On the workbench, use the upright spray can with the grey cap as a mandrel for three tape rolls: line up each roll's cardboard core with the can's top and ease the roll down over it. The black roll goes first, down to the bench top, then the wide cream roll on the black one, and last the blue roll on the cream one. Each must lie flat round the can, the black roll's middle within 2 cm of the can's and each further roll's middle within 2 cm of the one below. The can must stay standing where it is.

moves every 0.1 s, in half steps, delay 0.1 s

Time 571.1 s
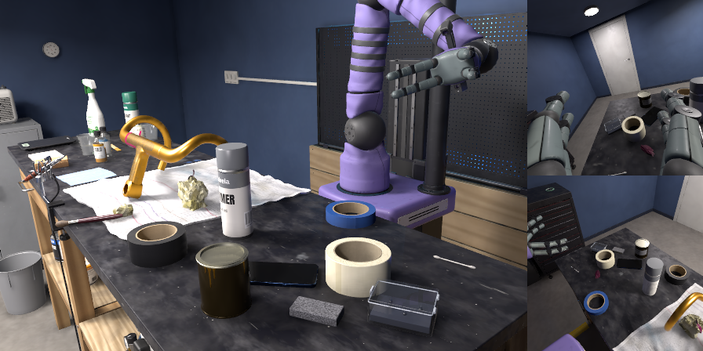C517 R575524461432507427431527567126t518426647i518574647m482574647r482426647e573478563

hold
R488506497500502500500
R465514490501506497500
R440524479505510496500
R423534471507516492500
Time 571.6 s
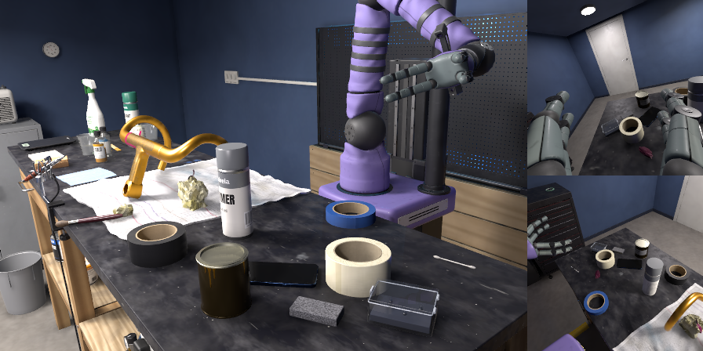C517 R568527459429509430434527570126t518426647i518574647m482574647r482426647e572478562

R414538464507520492500
R410538461507520492500
R410540461507520490500
R410538461507522490500
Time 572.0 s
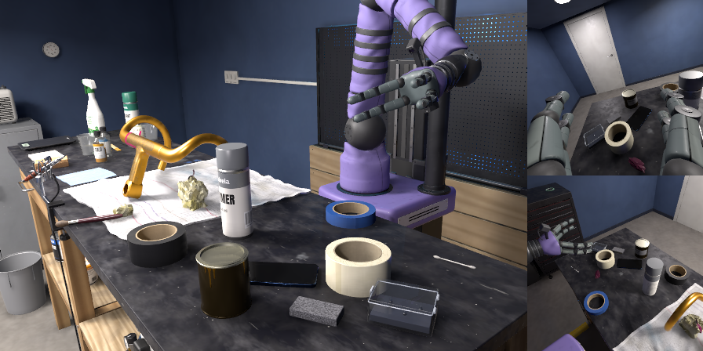C517 R548536451420518442448527581126t518426647i518574647m482574647r482426647e573479552

R410538461509522491500
R410540461509520491500
R411538463507520490500
R410538461507522490500
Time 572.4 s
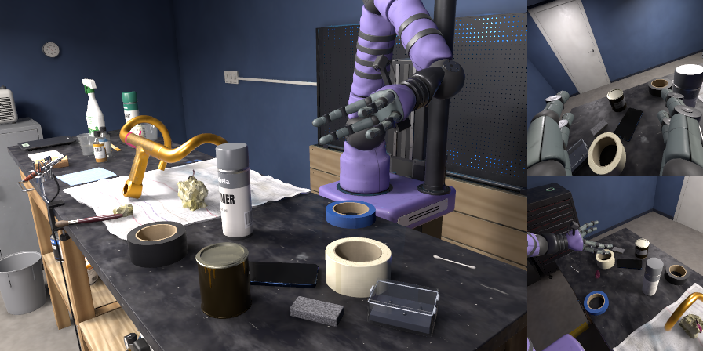C517 R528545443413527458464524590126t518426647i518574647m482574647r482426647e572482538

R410538461507520490500
R410540461507520492500
R409538464509520491500
R409538464508520490500e479540428
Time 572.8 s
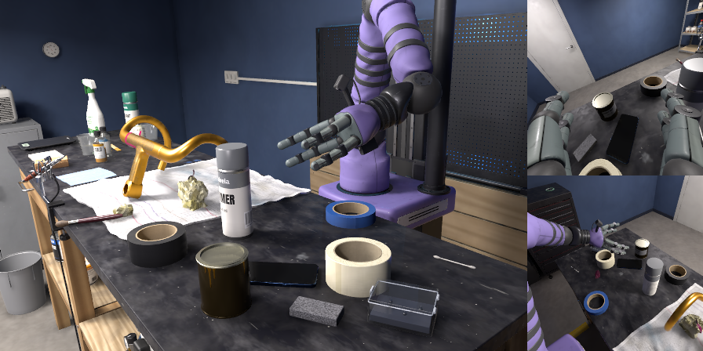C517 R508554435410535474481520596126t518426647i518574647m482574647r482426647e567489522

R406540472507522490500
R407540483507522490500
R404540497508522490500
R405538512509522491500
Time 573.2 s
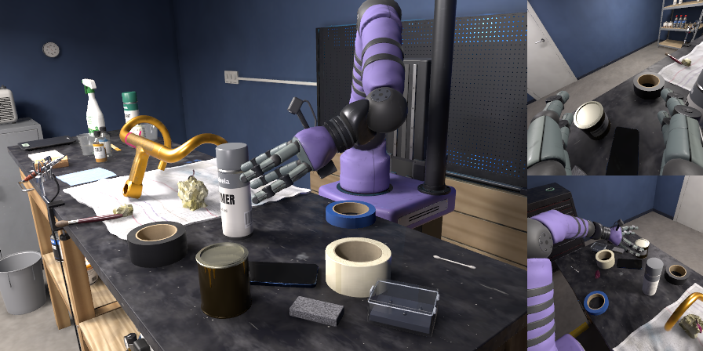C517 R486563431410543493499515599126t518426647i518574647m482574647r482426647e560499508

R407538527507522492500
R410536538507522490500
R414534547508522490500
R416532553509522491500
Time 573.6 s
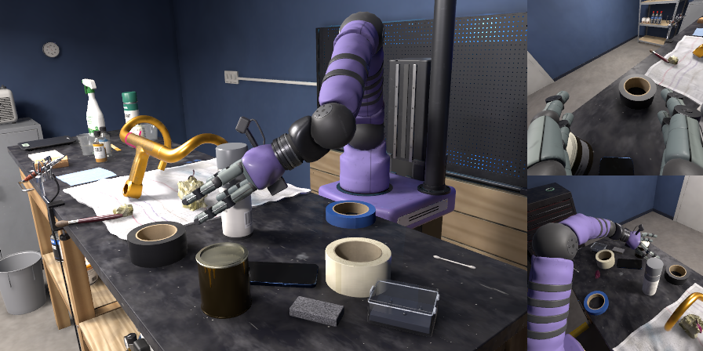C517 R466571440414549511517508598126t518426647i518574647m482574647r482426647e549506503

R419532554507520492500
R419532554507520492500
R432526544506518493500
R452520530504512494500
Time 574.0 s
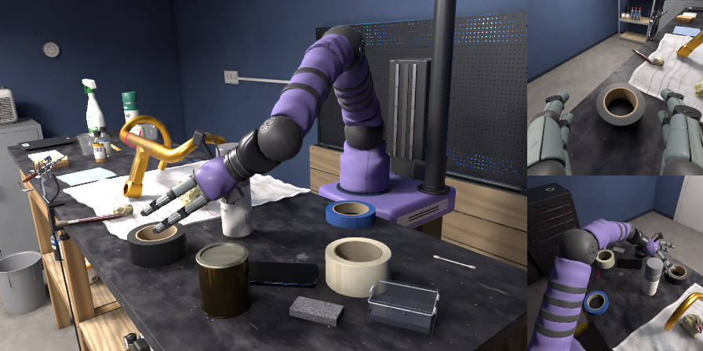C517 R449578451420553527532501595126t518426647i518574647m482574647r482426647e538513501

R475510518503506497500
R491502509
hold
R500498500
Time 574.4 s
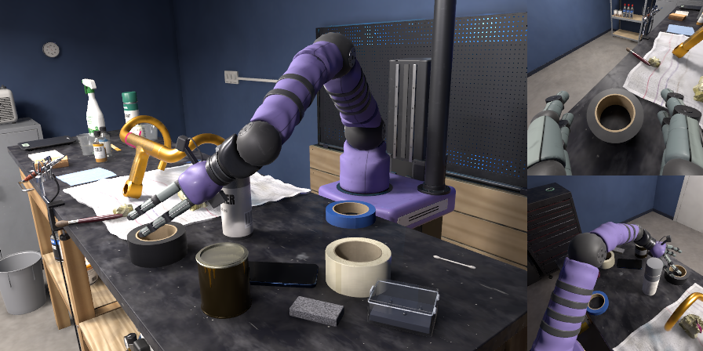C517 R446580454421554530535500594126t518426647i518574647m482574647r482426647e536514501

hold
hold
R500502500
R495516502
R489532505t500501500i500499500m500499500r500501500
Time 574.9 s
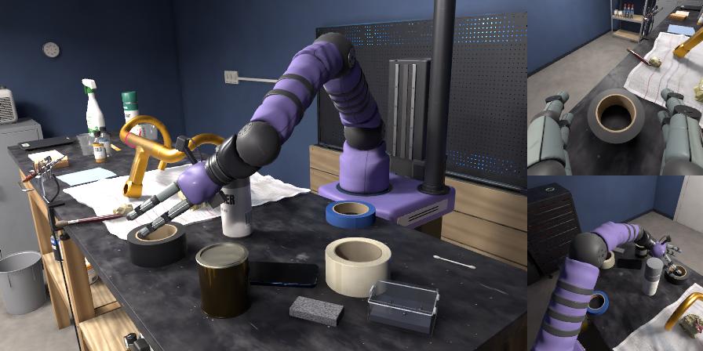C517 R445580453421554529535500594126t518426647i518574647m482574647r482426647e535515500

R488544508
R490550502
R495548498
R495542498t500503500i500498500m500498500r500502500
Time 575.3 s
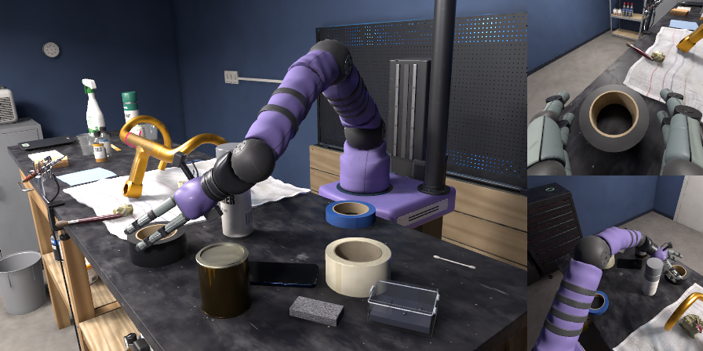C517 R442591455421554530535499594126t518427647i518573647m482573647r482427647e533520498

R498532501t500505500i500495500m500495500r500505500
R498526501
R495516504t500504500i500496500m500496500r500504500
R495506504t500503500i500496500m500496500r500504500
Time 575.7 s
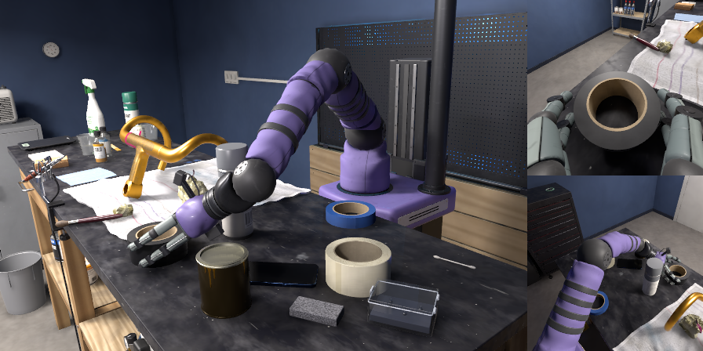C517 R442598454421554529535500594119t518432647i518568647m482568647r482432647e532523496

R497498503i500496500m500496500r500504500
Rt500502500i500496500m500496500r500504500
Rt500503500i500496500m500501500r500504500
Rt500503500i500496500r500503500
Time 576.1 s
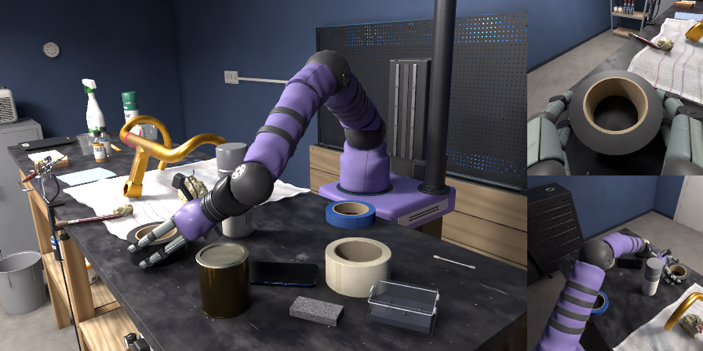C517 R442598455421554530535500594110t518436647i518562647m482564647r482438647e532523496

Rt500499500i500501500m500499500r500500499
Rt500505502i500490502m500488502r500509502
Rt500513502i500479502m500478502r500520502
Rt500518502i500473502m500472502r500527502
R503500501i500474501
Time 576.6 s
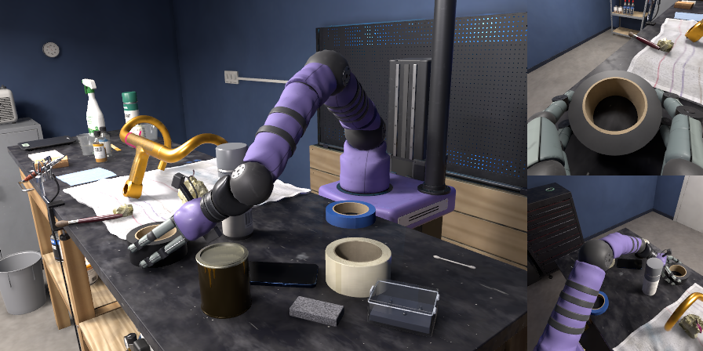C517 R441598455421554530535500594106t518438647i518560647m482561647r482440647e532523496

hold
Rr500526501
R500498500
R502496499
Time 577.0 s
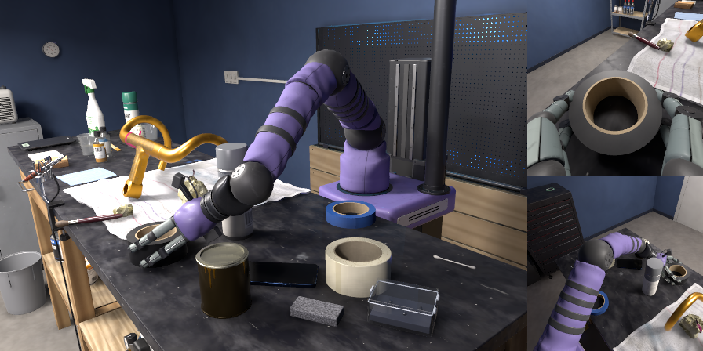C517 R442598455421554530535500594106t518438648i518560647m482561647r482440647e532523496

R502476499
R500452500
R499424503
R501406502
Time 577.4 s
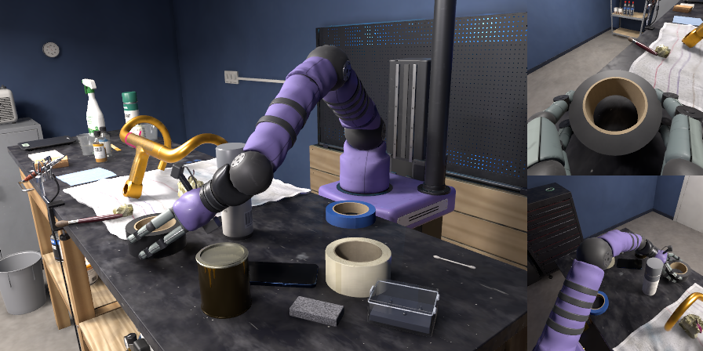C517 R442589455421554529535500594106t518438648i518560647m482561647r482440647e533519499

R506396504
R511396504
R514398507
R520400511
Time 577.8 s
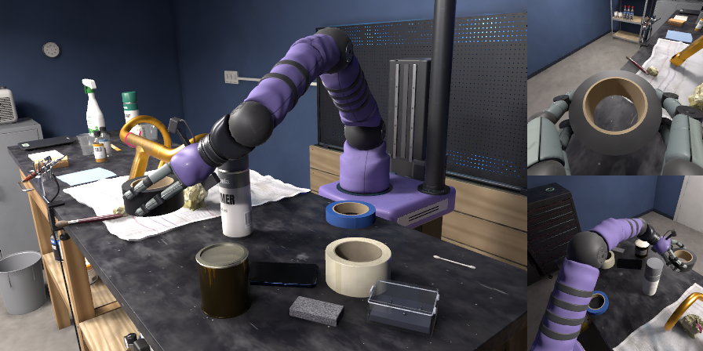C517 R444566455421554529535500594106t518438648i518560647m482561647r482440647e536509505

R530404517500498500500
R540410521
R554420528500498500500
R568438535501498502500
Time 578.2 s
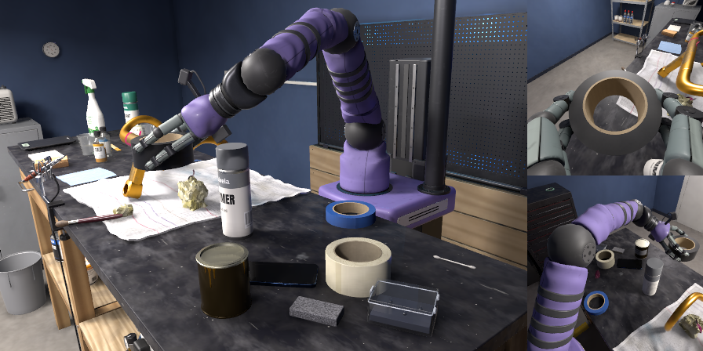C517 R453547460421555528533500594106t518438648i518560647m482561647r482440647e542499514

R580458541501498502500
R586476545500498500500
R586492545500498500500
R581500543500498500500
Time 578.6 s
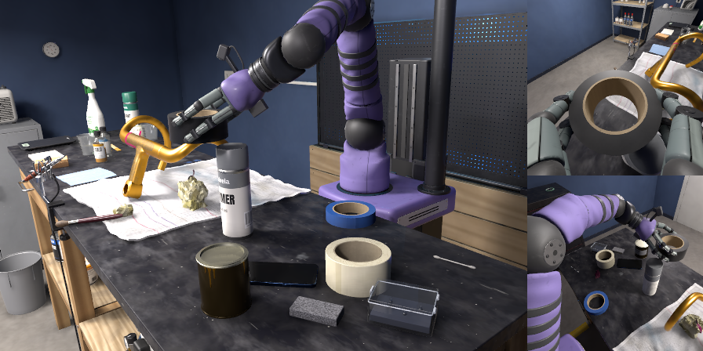C517 R471541469420554526531500595106t518438648i518560647m482561647r482440647e553488527

R563504533
R543504522
R520502511
R508500503
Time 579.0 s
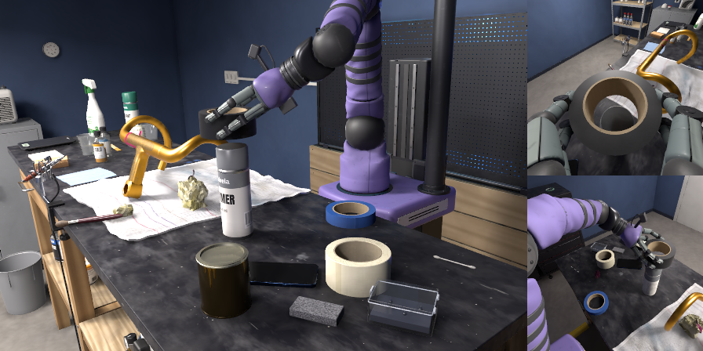C517 R481542475420554526530500595106t518438648i518560647m482561647r482440647e558484534

hold
R500498500
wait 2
R502518499
R504540500
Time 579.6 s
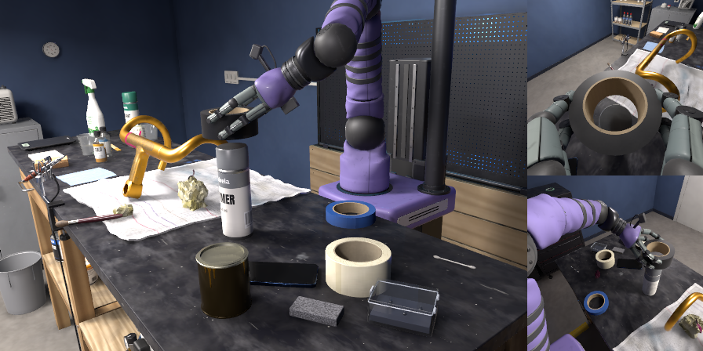C517 R481542475420554526531500595106t518438648i518560647m482561647r482440647e557484533

R502556499
R500564500
R500574500
R501584502
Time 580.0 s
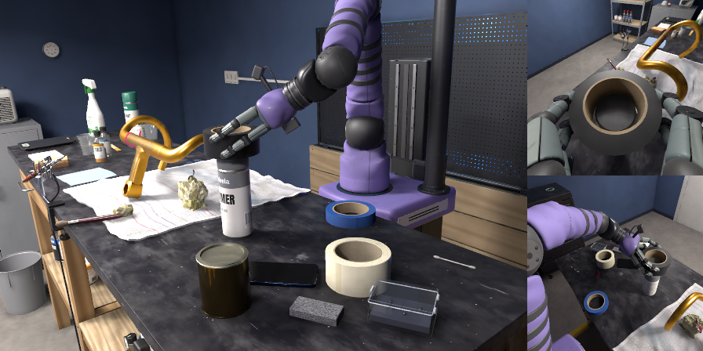C517 R481555475420554526531500595106t518438648i518560647m482561647r482440647e556487528

R501588502
R500590500
R502588499
R503588501e495530454
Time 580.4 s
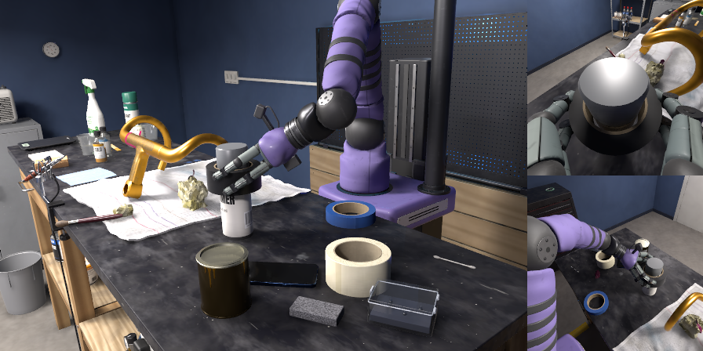C517 R481575475420554526531500595106t518438648i518560647m482561647r482440647e553492519

R501586502e497532453
R500580500
R502562499
R503542501t500512502i500480502m500480502r500519502
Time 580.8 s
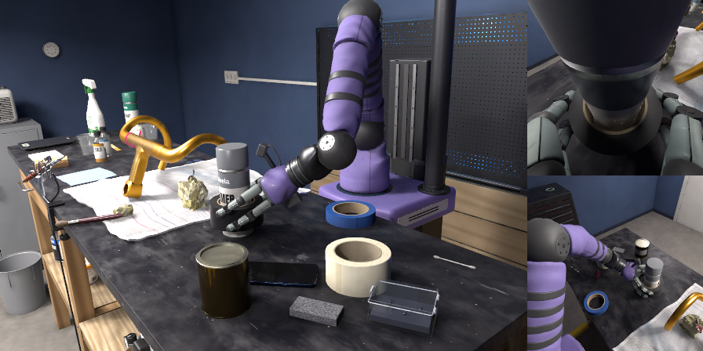C517 R481594475420554526531500595106t518438648i518560647m482561647r482440647e552499510

R501522502t500504501i500493501m500493501r500506501
Rt500499500i500501500m500501500r500499500
Rt500499500i500501500m500501500r500499500
Rt500499500i500502500m500502500r500499500
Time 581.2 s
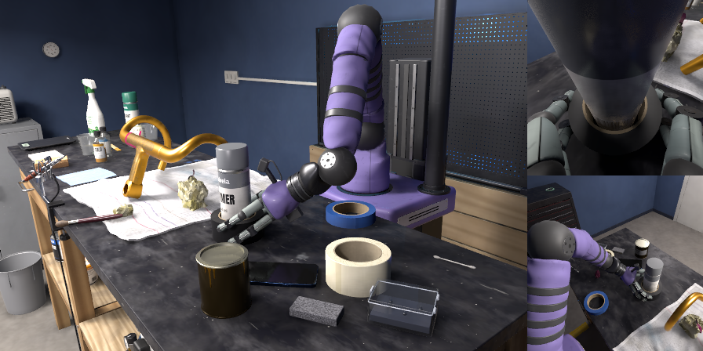C517 R481598475420554526531500595111t518435647i518563647m482564647r482438647e552501508

Rt500498500i500502500m500502500r500498500
R500500500t500495500i500506500m500506500r500494500
Rt500491500i500510500m500509500r500489500
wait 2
R519486494500496500500i500501500r500499500
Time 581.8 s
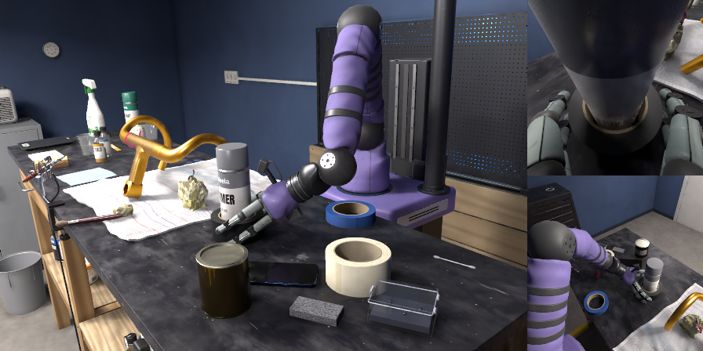C517 R481598475420554526531500595126t518426647i518573647m482573647r482427647e552501508

R538470483499494498500
R557456470501486497500
R567450459501476497500
R567452454500470496500
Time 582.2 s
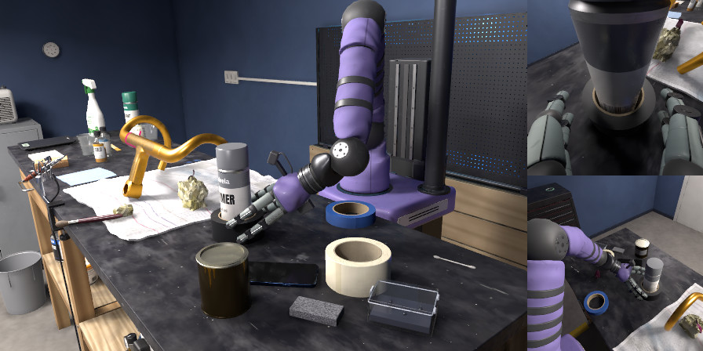C517 R490591469419555519522499597126t518426647i518573647m482574647r482426647e557495514

R560456453500466496500
R554462454502466495500
R551466453502466495500
R549472454500464496500
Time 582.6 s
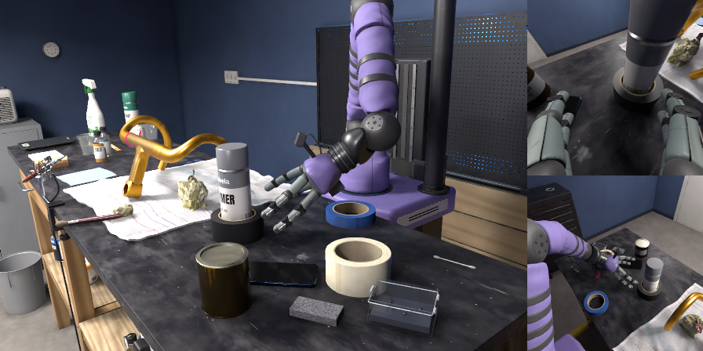C517 R504582458418558499497498600126t518426647i518573647m482574647r482426647e562490522

R549478454500464496500
R551482453500466496500
R552488450500464496500
R552492450502464495500
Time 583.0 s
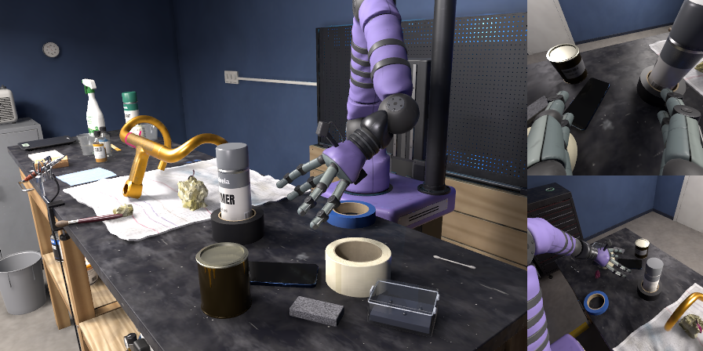C517 R515578447424560478471498596126t518426647i518573647m482574647r482426647e564487526

R554498449502466495500
R553502448500466496500
R553504448500464496500
R552504450500464496500
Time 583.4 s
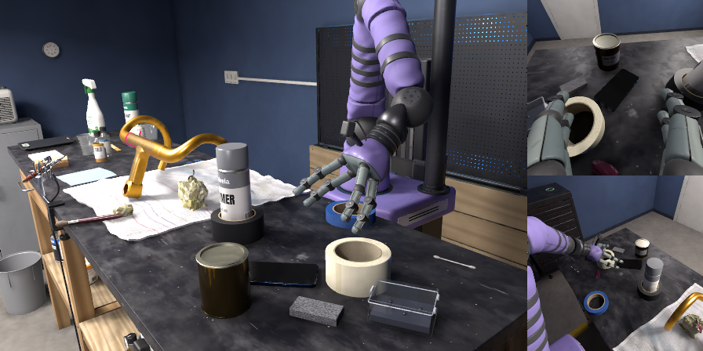C517 R527577435434563459446498584126t518426647i518573647m482574647r482426647e564487527

R549504454500468496500
R538504463500476496500
R524502476501482497500
R512500488
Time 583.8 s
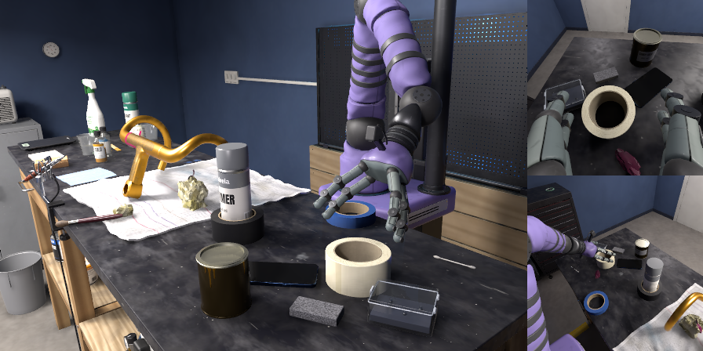C517 R536578426445565448431500572126t518426647i518573647m482574647r482426647e564487525

hold
hold
hold
hold
R496524495t500502500i500498501m500498501r500502501
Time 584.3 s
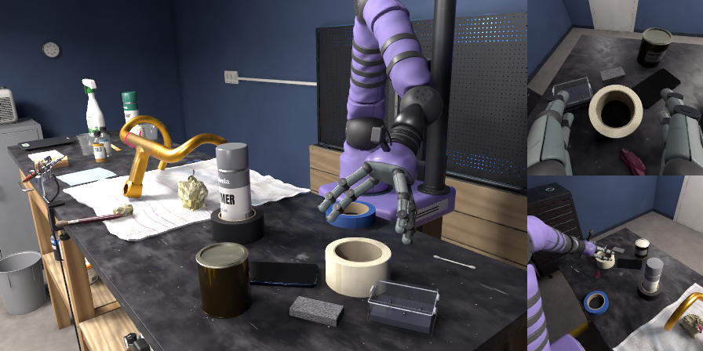C517 R538578425448566446428500569126t518426647i518573647m482574647r482426647e564488525

R493548490t500507502i500491503m500490503r500510503
R492558488t500503500i500498500m500498500r500502500
R492556493t500503501i500494502m500494502r500506502
R494548496t500498498i500503498m500503498r500497498
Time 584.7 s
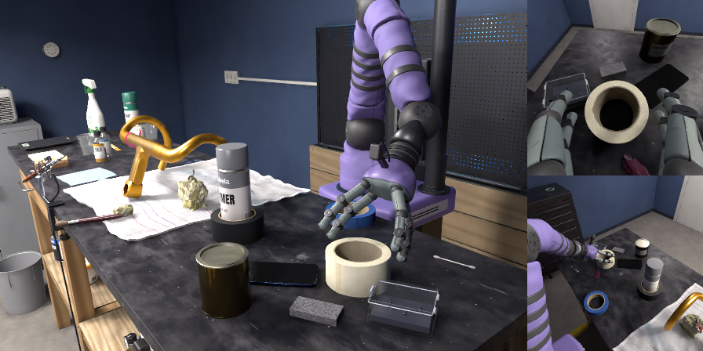C517 R537587423448566446428500569121t518431648i518568649m482568649r482432649e564491519

R497540497t500501498i500500498m500500498r500500498
R499522498t500502499i500500498
R500506500t500505500i500498499m500498499r500502499
Rt500505500i500496500m500496500r500504500
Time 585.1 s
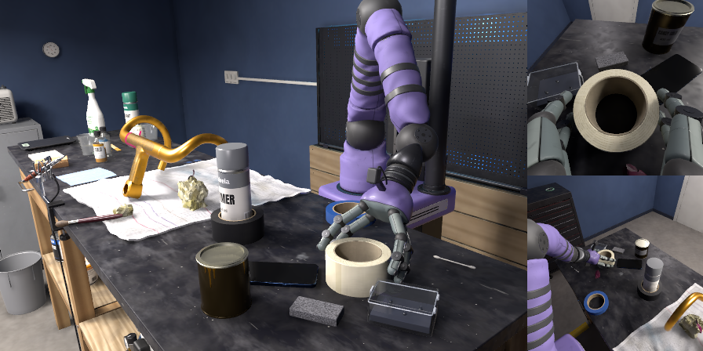C517 R536596422448566446428500569119t518432647i518568647m482568647r482432647e563495514

Ri500496500m500495500r500504500
Rt500503500i500496500m500496500r500504500
Ri500496500m500496500r500504500
Rt500502500i500496500m500496500r500504500
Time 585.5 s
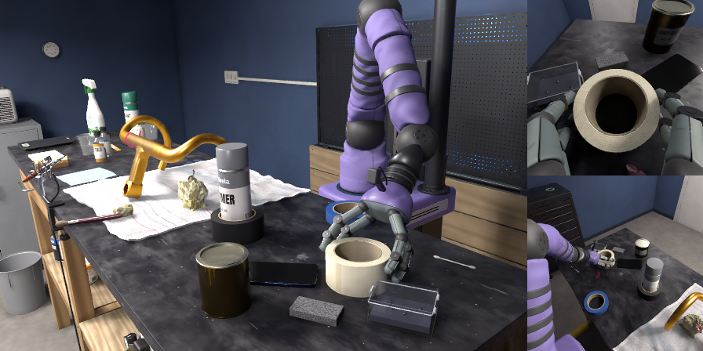C517 R536596422448566446428500569109t518437647i518563647m482562647r482437647e563495514

Rt500502500i500501500m500496500r500504500
Rt500503500m500496500r500504500
Rt500503500m500501500r500499500
Rt500503500
Rt500504500i500491501m500490501r500509501
Rt500511501i500480502m500479501r500520501
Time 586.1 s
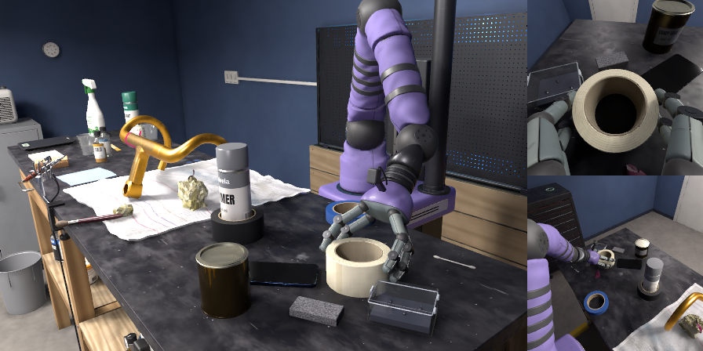C517 R536596422448566446428500569105t518441647i518563647m482561647r482440647e563495514

Rt500517501i500473501m500471500r500528500
Rt500517501i500476501
hold
R500494500m500474501
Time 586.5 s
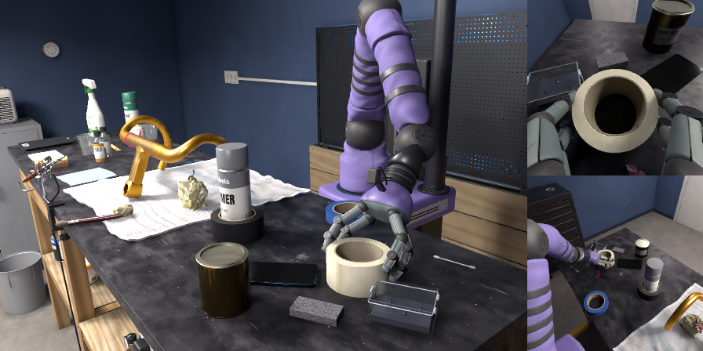C517 R536596422448566446428500569100t519442647i518558647m482558647r482442647e563495514

R499476503
R494454507500504500500
R483430516500512500500
R472414526500520500500
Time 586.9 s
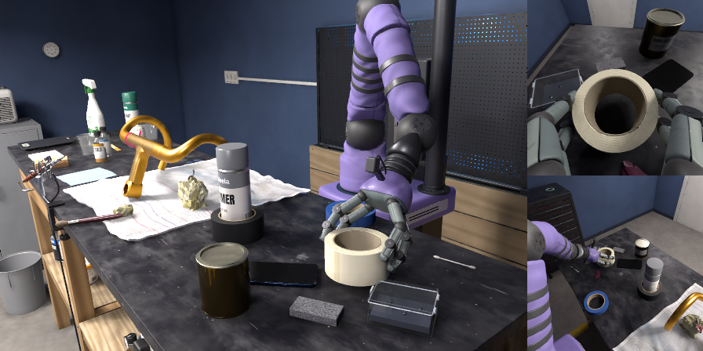C517 R534587424445566448431500572100t519442647i518558647m482558647r482442647e563491519

R465412533500526500500
R461418540500530500500
R457424541500532500500
R453426543500534500500
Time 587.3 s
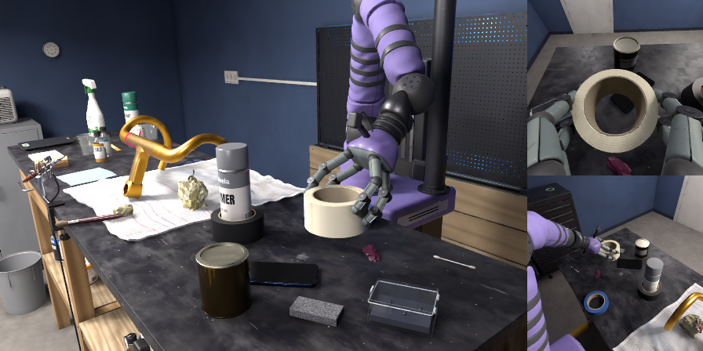C517 R525569432436566461448500585100t519442647i518558647m482558647r482442647e563486529

R452428544500536500500
R452430544498536501500
R452432544501534502500
R453432543501534502500
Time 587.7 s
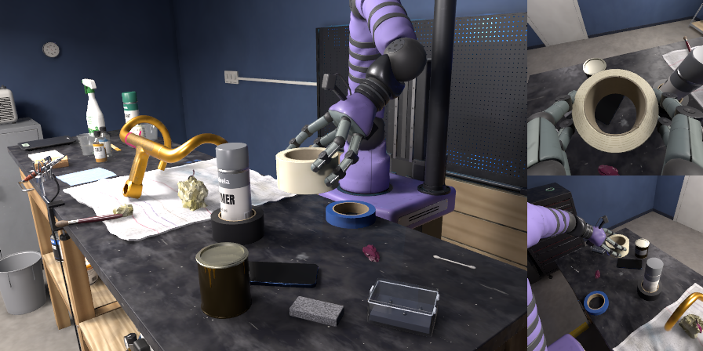C517 R514553443428566479472500596100t519442647i518558647m482558647r482442647e562484534

R452438545500534500500
R448448550500534500500
R444458551501534502500
R441466550501534502500
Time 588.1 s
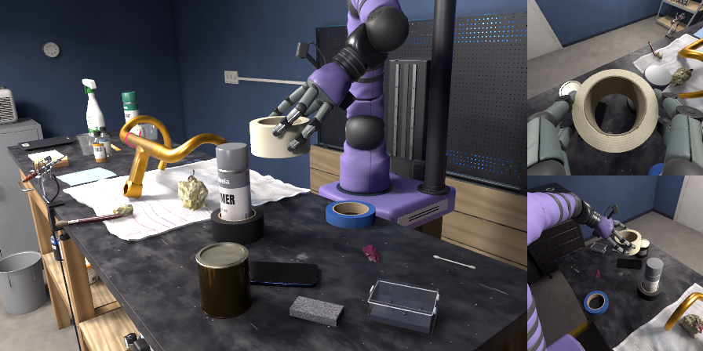C517 R503542454425566499498500600100t519442647i518558647m482558647r482442647e561483536

R439476554500536500500
R437486559500534500500
R437496559501532502500
R438502556501532502500
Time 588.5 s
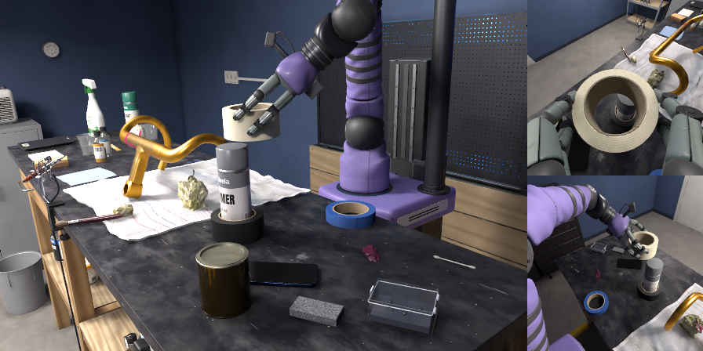C517 R489538467427566518524500597100t519442647i518558647m482558647r482442647e557484535

R452504544500524500500
R467502530500516500500
R485500515
hold
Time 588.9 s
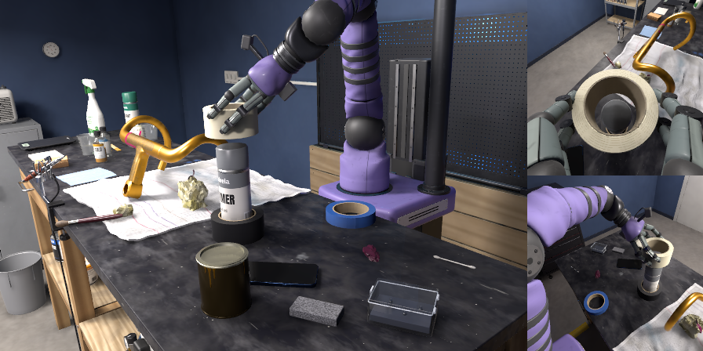C517 R481539474430566528537500593100t519442647i518558647m482558647r482442647e555485534

hold
hold
hold
R503518501
R503538501
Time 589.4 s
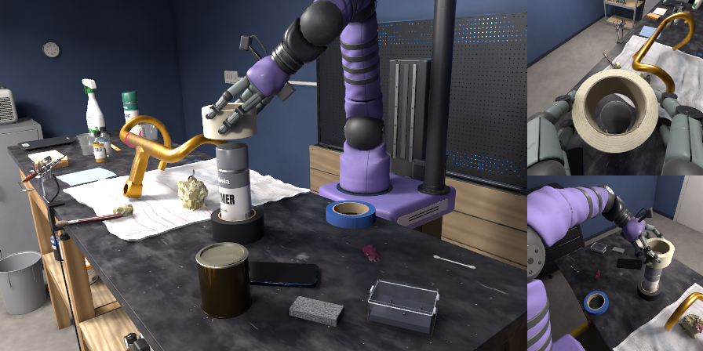C517 R481541475430566528536500593100t519442647i518558647m482558647r482442647e555485534

R500552500e503504488
R500560500
R503570501
R501580502500502500500
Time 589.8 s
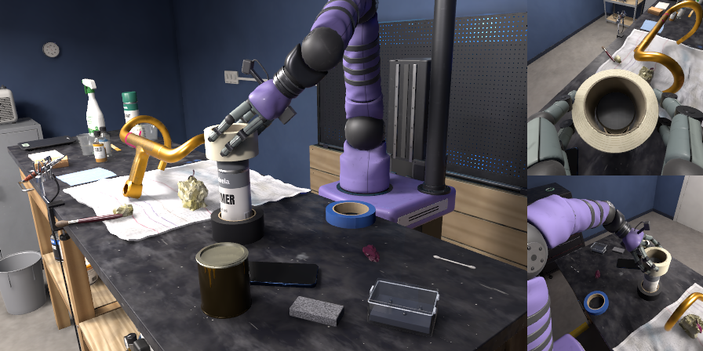C517 R481555475430566528536500593100t519442647i518558647m482558647r482442647e554486530

R500586500
R500586500
R501582502
R501576502
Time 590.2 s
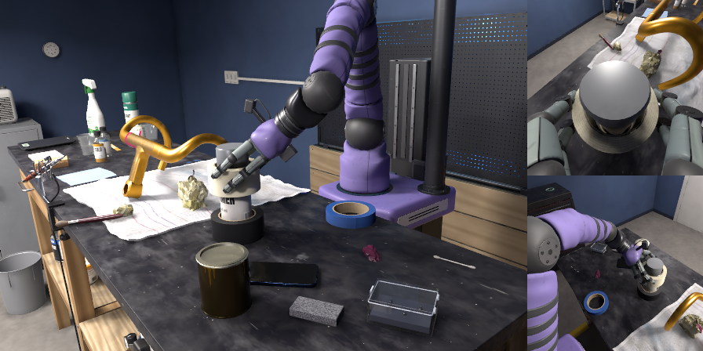C517 R481574475430565528537500593100t519442647i518558647m482558647r482442647e552490523

R503560501
R500540500t500513501i500483501m500480501r500520501
R501520502t500504501i500494501m500493501r500507501
R500506500t500499500i500501500m500501500r500499500
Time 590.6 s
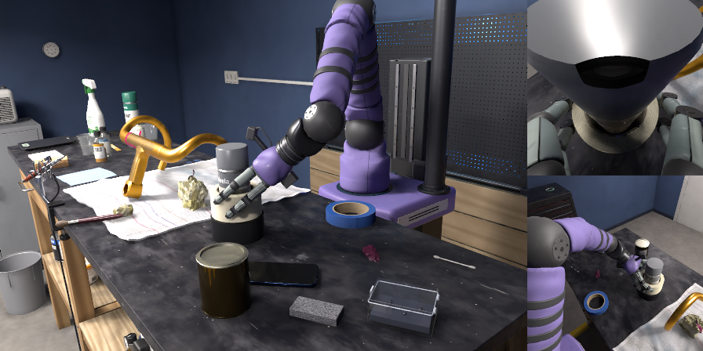C517 R481584475430565528537500593101t519441647i518559647m482559647r482442647e550493519

Rt500499500i500501500m500501500r500499500
Rt500499500i500502500m500502500r500499500
Rt500498500i500502500m500502500r500498500
Rt500494500i500505500m500505500r500494500
Rt500490500i500511500m500510500r500489500
Ri500510500m500511500r500488500
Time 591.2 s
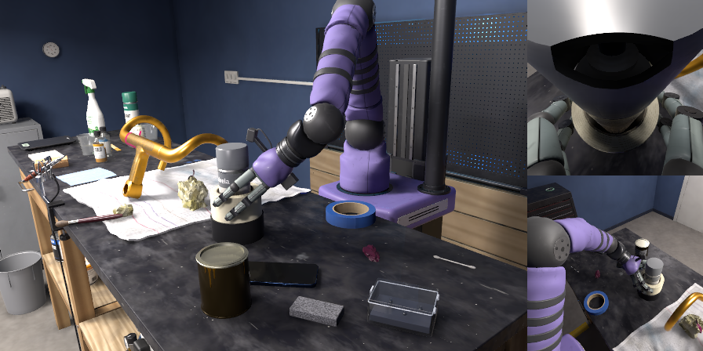C517 R481584475430566528537500593113t519435647i518565647m482564646r482436647e550493519

Rt500493500
Ri500502500
hold
R504496500
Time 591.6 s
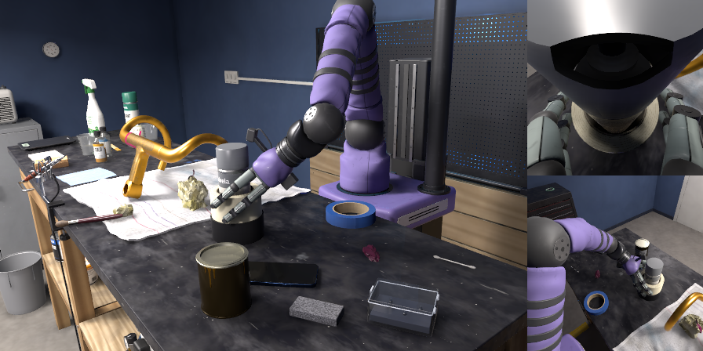C517 R481584475430566528537500593126t519426647i518574647m482574646r482426647e550493519

R523486496
R545472493499498498500
R571462497497496493500
R590460506496494486500
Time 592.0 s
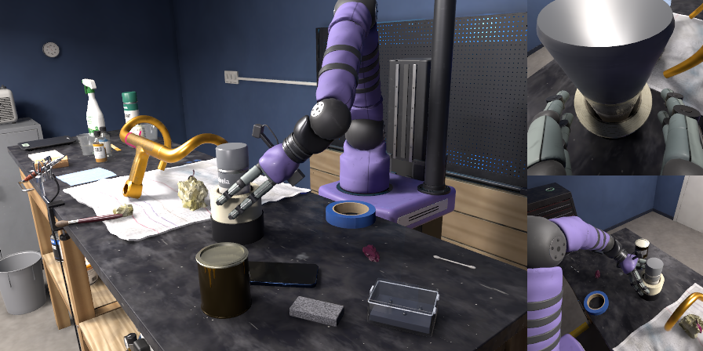C517 R488580474430567527536500593126t519426647i518574647m482574646r482426647e554490523

R600468519496494482500
R603478528495492480500
R602494533495490478500
R603508535494490476500
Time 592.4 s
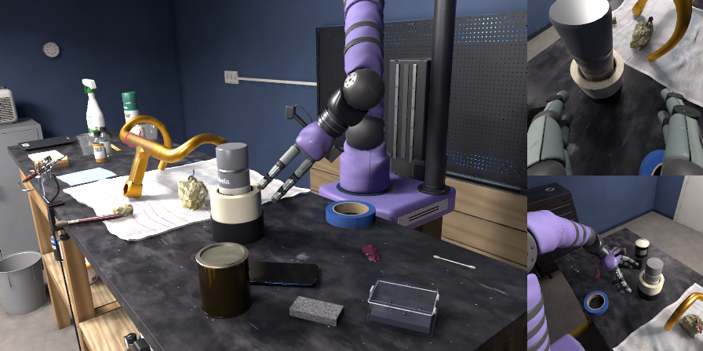C517 R510574478438576520530499595126t519426647i518574647m482574646r482426647e561483537

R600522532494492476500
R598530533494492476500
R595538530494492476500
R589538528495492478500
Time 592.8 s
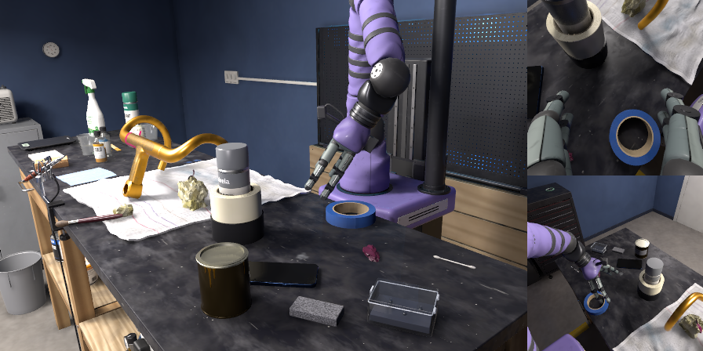C517 R533580485451586512523499597126t519426647i518574647m482574646r482426647e566480547

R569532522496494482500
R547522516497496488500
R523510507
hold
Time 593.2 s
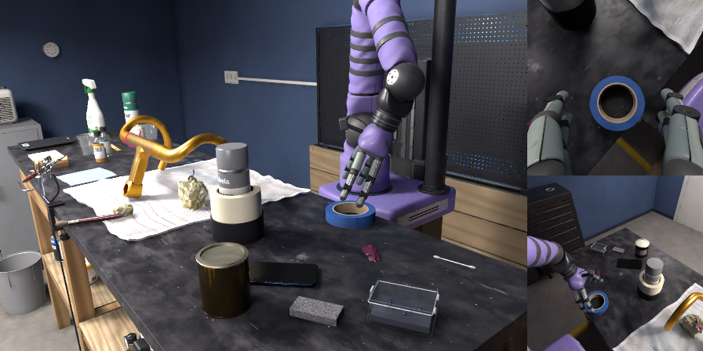C517 R547586489460591507519500598126t519426647i518574647m482574646r482426647e567479551

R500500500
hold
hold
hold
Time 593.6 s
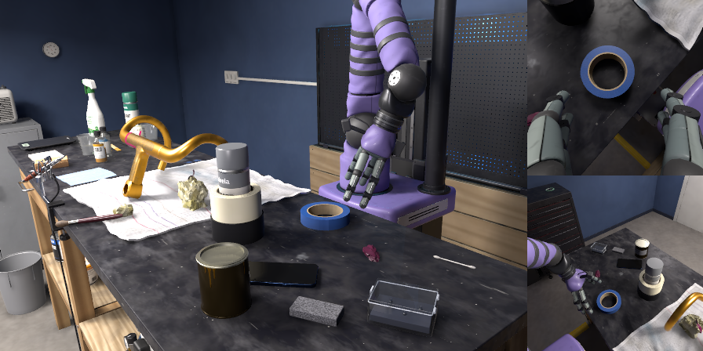C517 R547586489460592508519500598126t519426647i518574647m482574646r482426647e567479551

R480502500499494498500
R458504499500488500500t500502500i500498500m500498500r500502500
R439512501500482500500t500504501i500494502m500493502r500506502
R434524499500480500500t500501499i500499499m500498500r500502499
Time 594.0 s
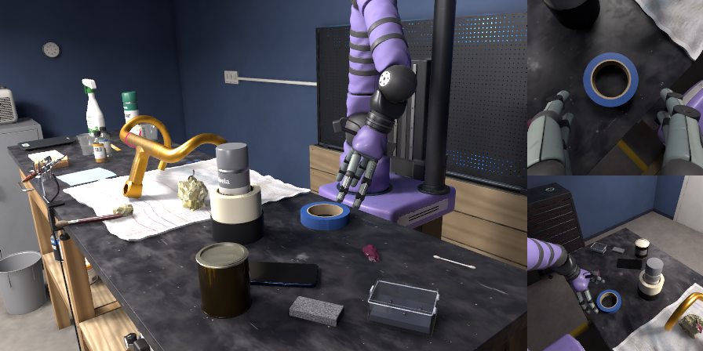C517 R539588489460592504510500599126t519428647i518571647m482571647r482428647e566479552

R454540501500488500500t500501500i500499500m500498501r500501500
R480552500500496500500t500505501i500493502m500492502r500507502
R493546499t500504500i500497500m500497500r500503500
R496534502t500503499i500498499m500498499r500502499
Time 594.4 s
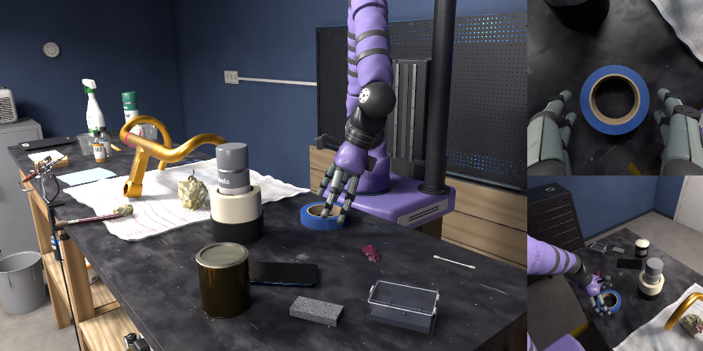C517 R532597489460592502505500600117t519433648i518566649m482565648r482434648e563480545

R499518503t500502499i500500498m500500498r500500498
R500504500t500503500i500498499m500498499r500502499
Rt500504500i500497499m500497499r500504499
Rt500504500i500496500m500495500r500504500
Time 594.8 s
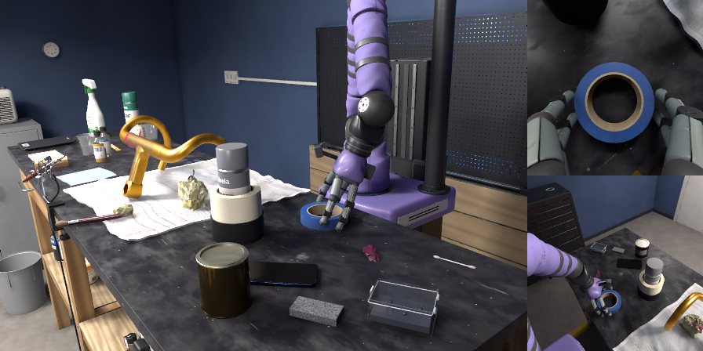C517 R532600489460592502505500600109t519438647i518563647m482562646r482437646e562481543

Ri500496500m500495500r500505500
Rt500502500i500495500m500495500r500505500
Rt500502500i500495500m500495500r500505500
Rt500498500i500501500m500494500r500506500
Rm500494500r500506500
Ri500501500m500494500r500506500
Rt500503500i500498500m500497500r500503500
Rt500508501i500490501m500490501r500510501
Rt500513501i500483502m500483501r500517501
Rt500514501i500480502m500479501r500521501
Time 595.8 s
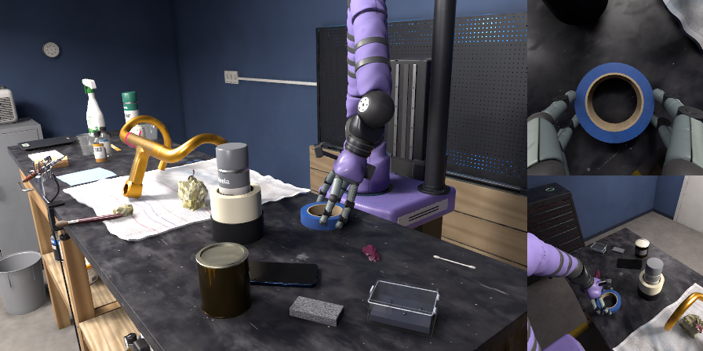C517 R532600489460592502505500600104t519439647i518560647m482555646r482444646e562481543

R500496500
R497478499
R493454499500502500500
R485426496500506500500
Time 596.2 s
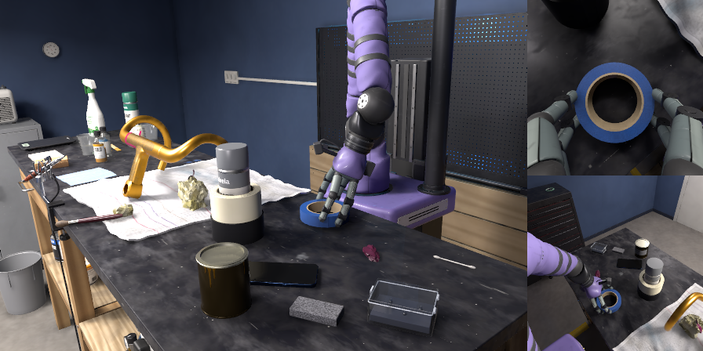C517 R531595489460592502506500600102t519440647i518559647m482554647r482445646e563480547

R477410493500512500500
R470404492500514500500
R465404490501516502500
R460406489501520502500
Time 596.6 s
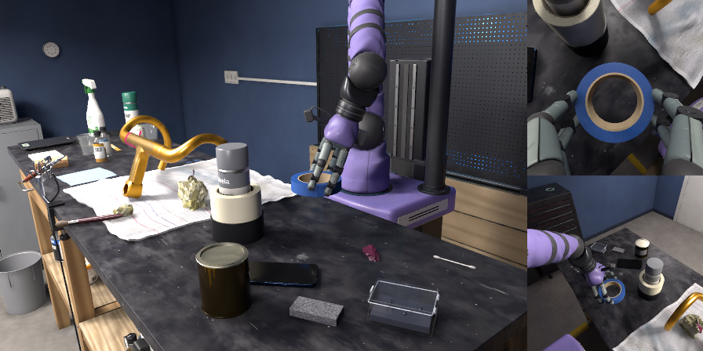C517 R525574487461592506516500599102t519440647i518559647m482554647r482445646e565478555

R457408487500522500500
R452410486500522500500
R450414485501522502500
R437424482501522502500
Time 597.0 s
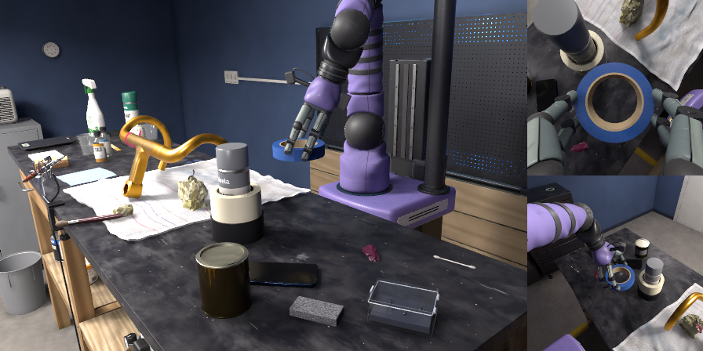C517 R515554484462592513532500595102t519440647i518559647m482554647r482445646e563479553

R427436478500524500500
R414454475500524500500
R407470474501524502500
R407486474501522502500e440528439
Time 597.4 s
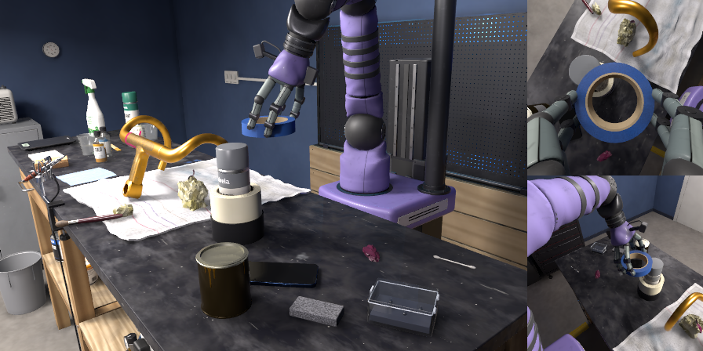C517 R497543479466592520549500587102t519440647i518559647m482554647r482445646e554482542

R410498475498520501500
R428504482498516501500
R455504487501510502500
R480500494
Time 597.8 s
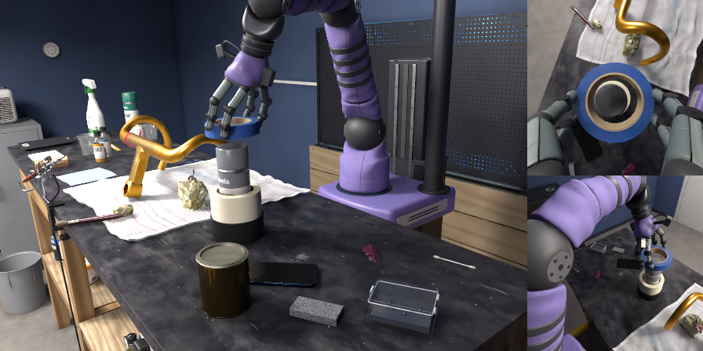C517 R481544475468592524559500581102t519440647i518559647m482554647r482445646e544488531

hold
hold
R502500499
hold
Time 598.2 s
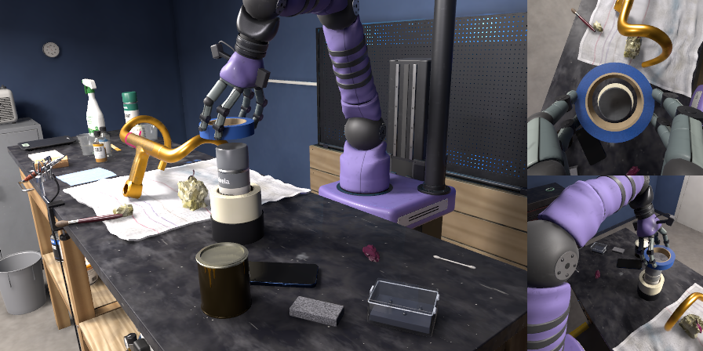C517 R480544475468592524559500580102t519440647i518559647m482554647r482445646e543488531

hold
hold
R507512497
R514528492
R512540492
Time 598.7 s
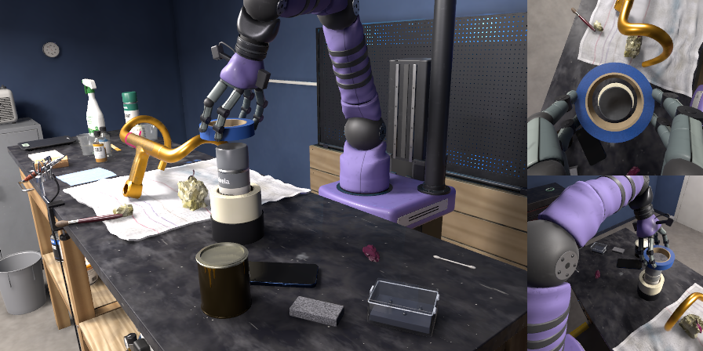C517 R481546474468592524559500580102t519440647i518559647m482554647r482445646e544488531

R504548498
R500560500
R500572500
R500576500
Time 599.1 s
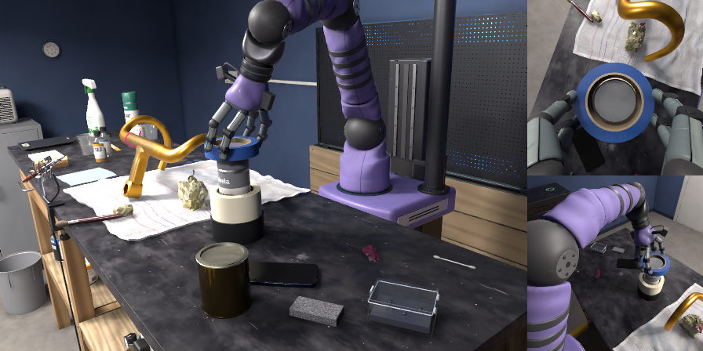C517 R482558473468592524559500580102t519440647i518559647m482554647r482445646e543489530

R501570502
R501552502
R500536500t500509501i500486501m500485500r500515501
R500518500t500503501i500495501m500495501r500505501
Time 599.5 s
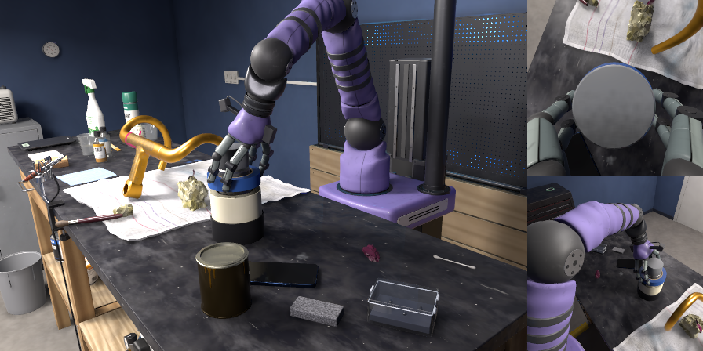C517 R482572473468592524559500581102t519440647i518559647m482554647r482445646e541491528

Rt500499500i500501500m500501500r500499500
Rt500499500i500501500m500501500r500499500
R500500500t500499500i500502500m500502500r500499500
Rt500498500i500502500m500502500r500498500
Rt500495500i500506500m500507500r500493500
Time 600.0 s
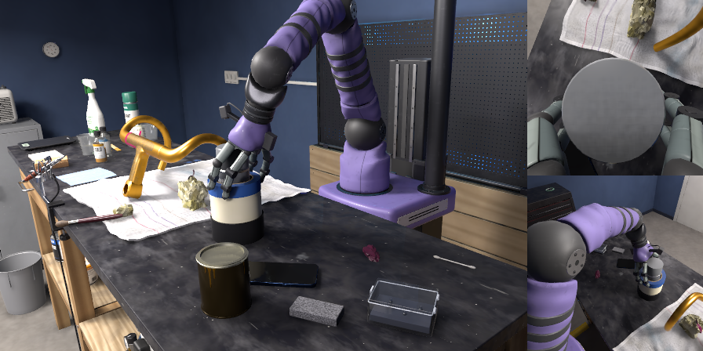C517 R482574474468592524559500580108t519437647i518562647m482557647r482442646e541491528

Rt500491500i500511500m500513500r500488500
Rt500492500i500510500m500515500r500485500
Rt499493500r500490500
hold
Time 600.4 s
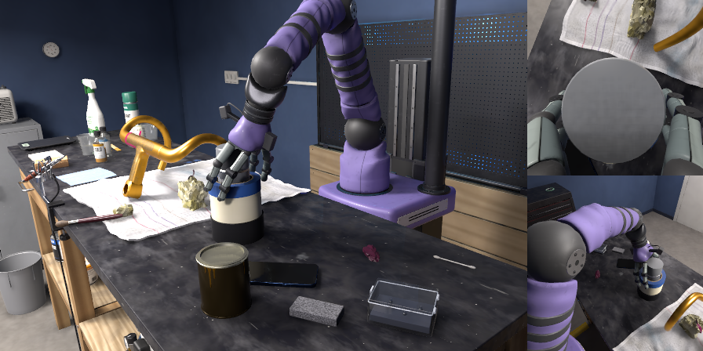C517 R482574474468592524559500581126t519427647i518574647m482573646r482426646e541491528

hold
R504478498
R508452494
R517430488
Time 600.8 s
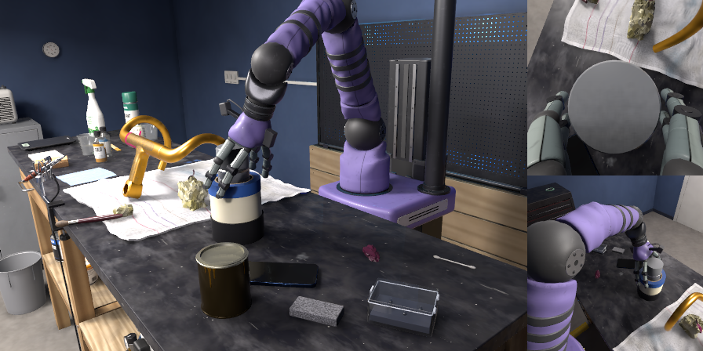C517 R483569473468592524559500581126t518425647i518574647m482574647r482426647e542490528

R525418482502502504500
R536416473505502506500
R548424465508500507500
R558436459509500511500
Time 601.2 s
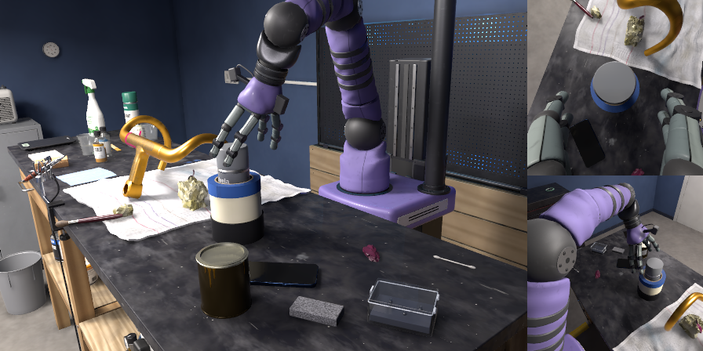C517 R491551467464590526560500580126t518425647i518574647m482574647r482426647e546490527

R559448456510500513500
R548462465507500510500
R531476477505500506500
R515488489
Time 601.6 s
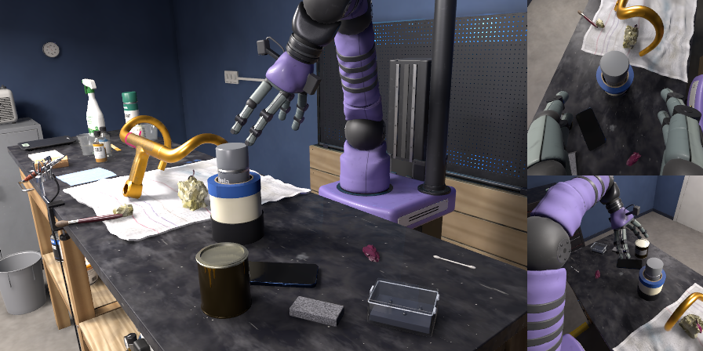C517 R501542460458585531560500580126t518425647i518574647m482574647r482426647e550492520

hold
hold
hold
hold
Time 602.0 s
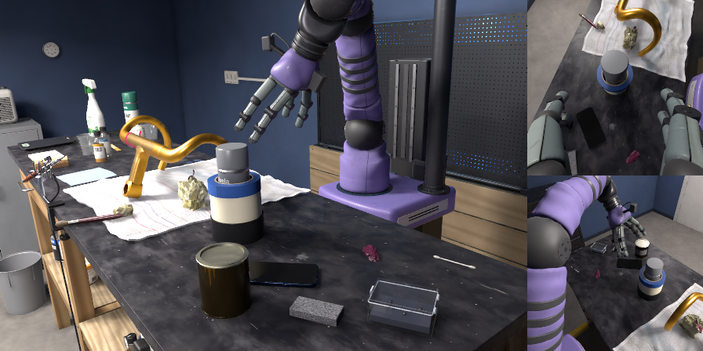C517 R501542459458585532560500580126t518425647i518574647m482574647r482426647e550493519

hold
hold
hold
hold
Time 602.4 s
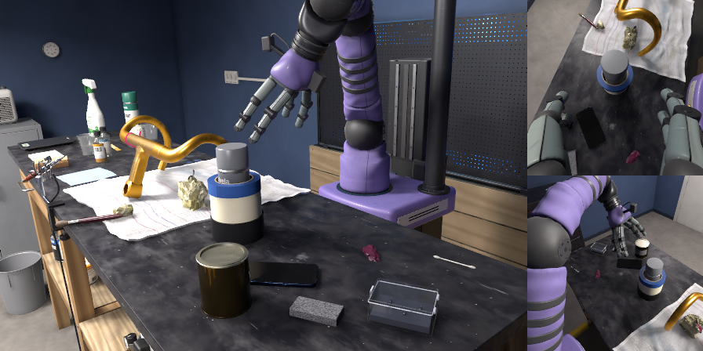C517 R501542459458585532560500580126t518425647i518574647m482574647r482426647e550493519

hold
hold
hold
hold
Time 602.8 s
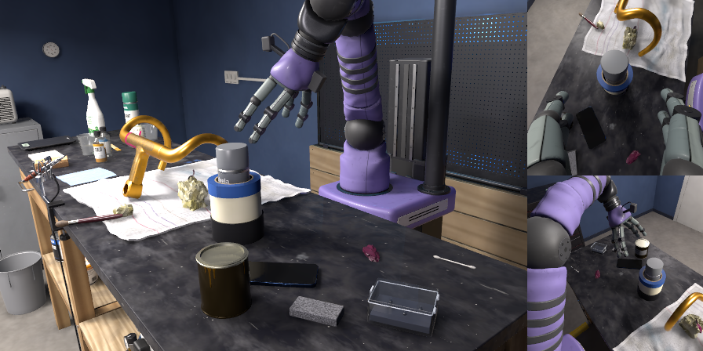C517 R501542459458585532560500580126t518425647i518574647m482574647r482426647e550493519

done
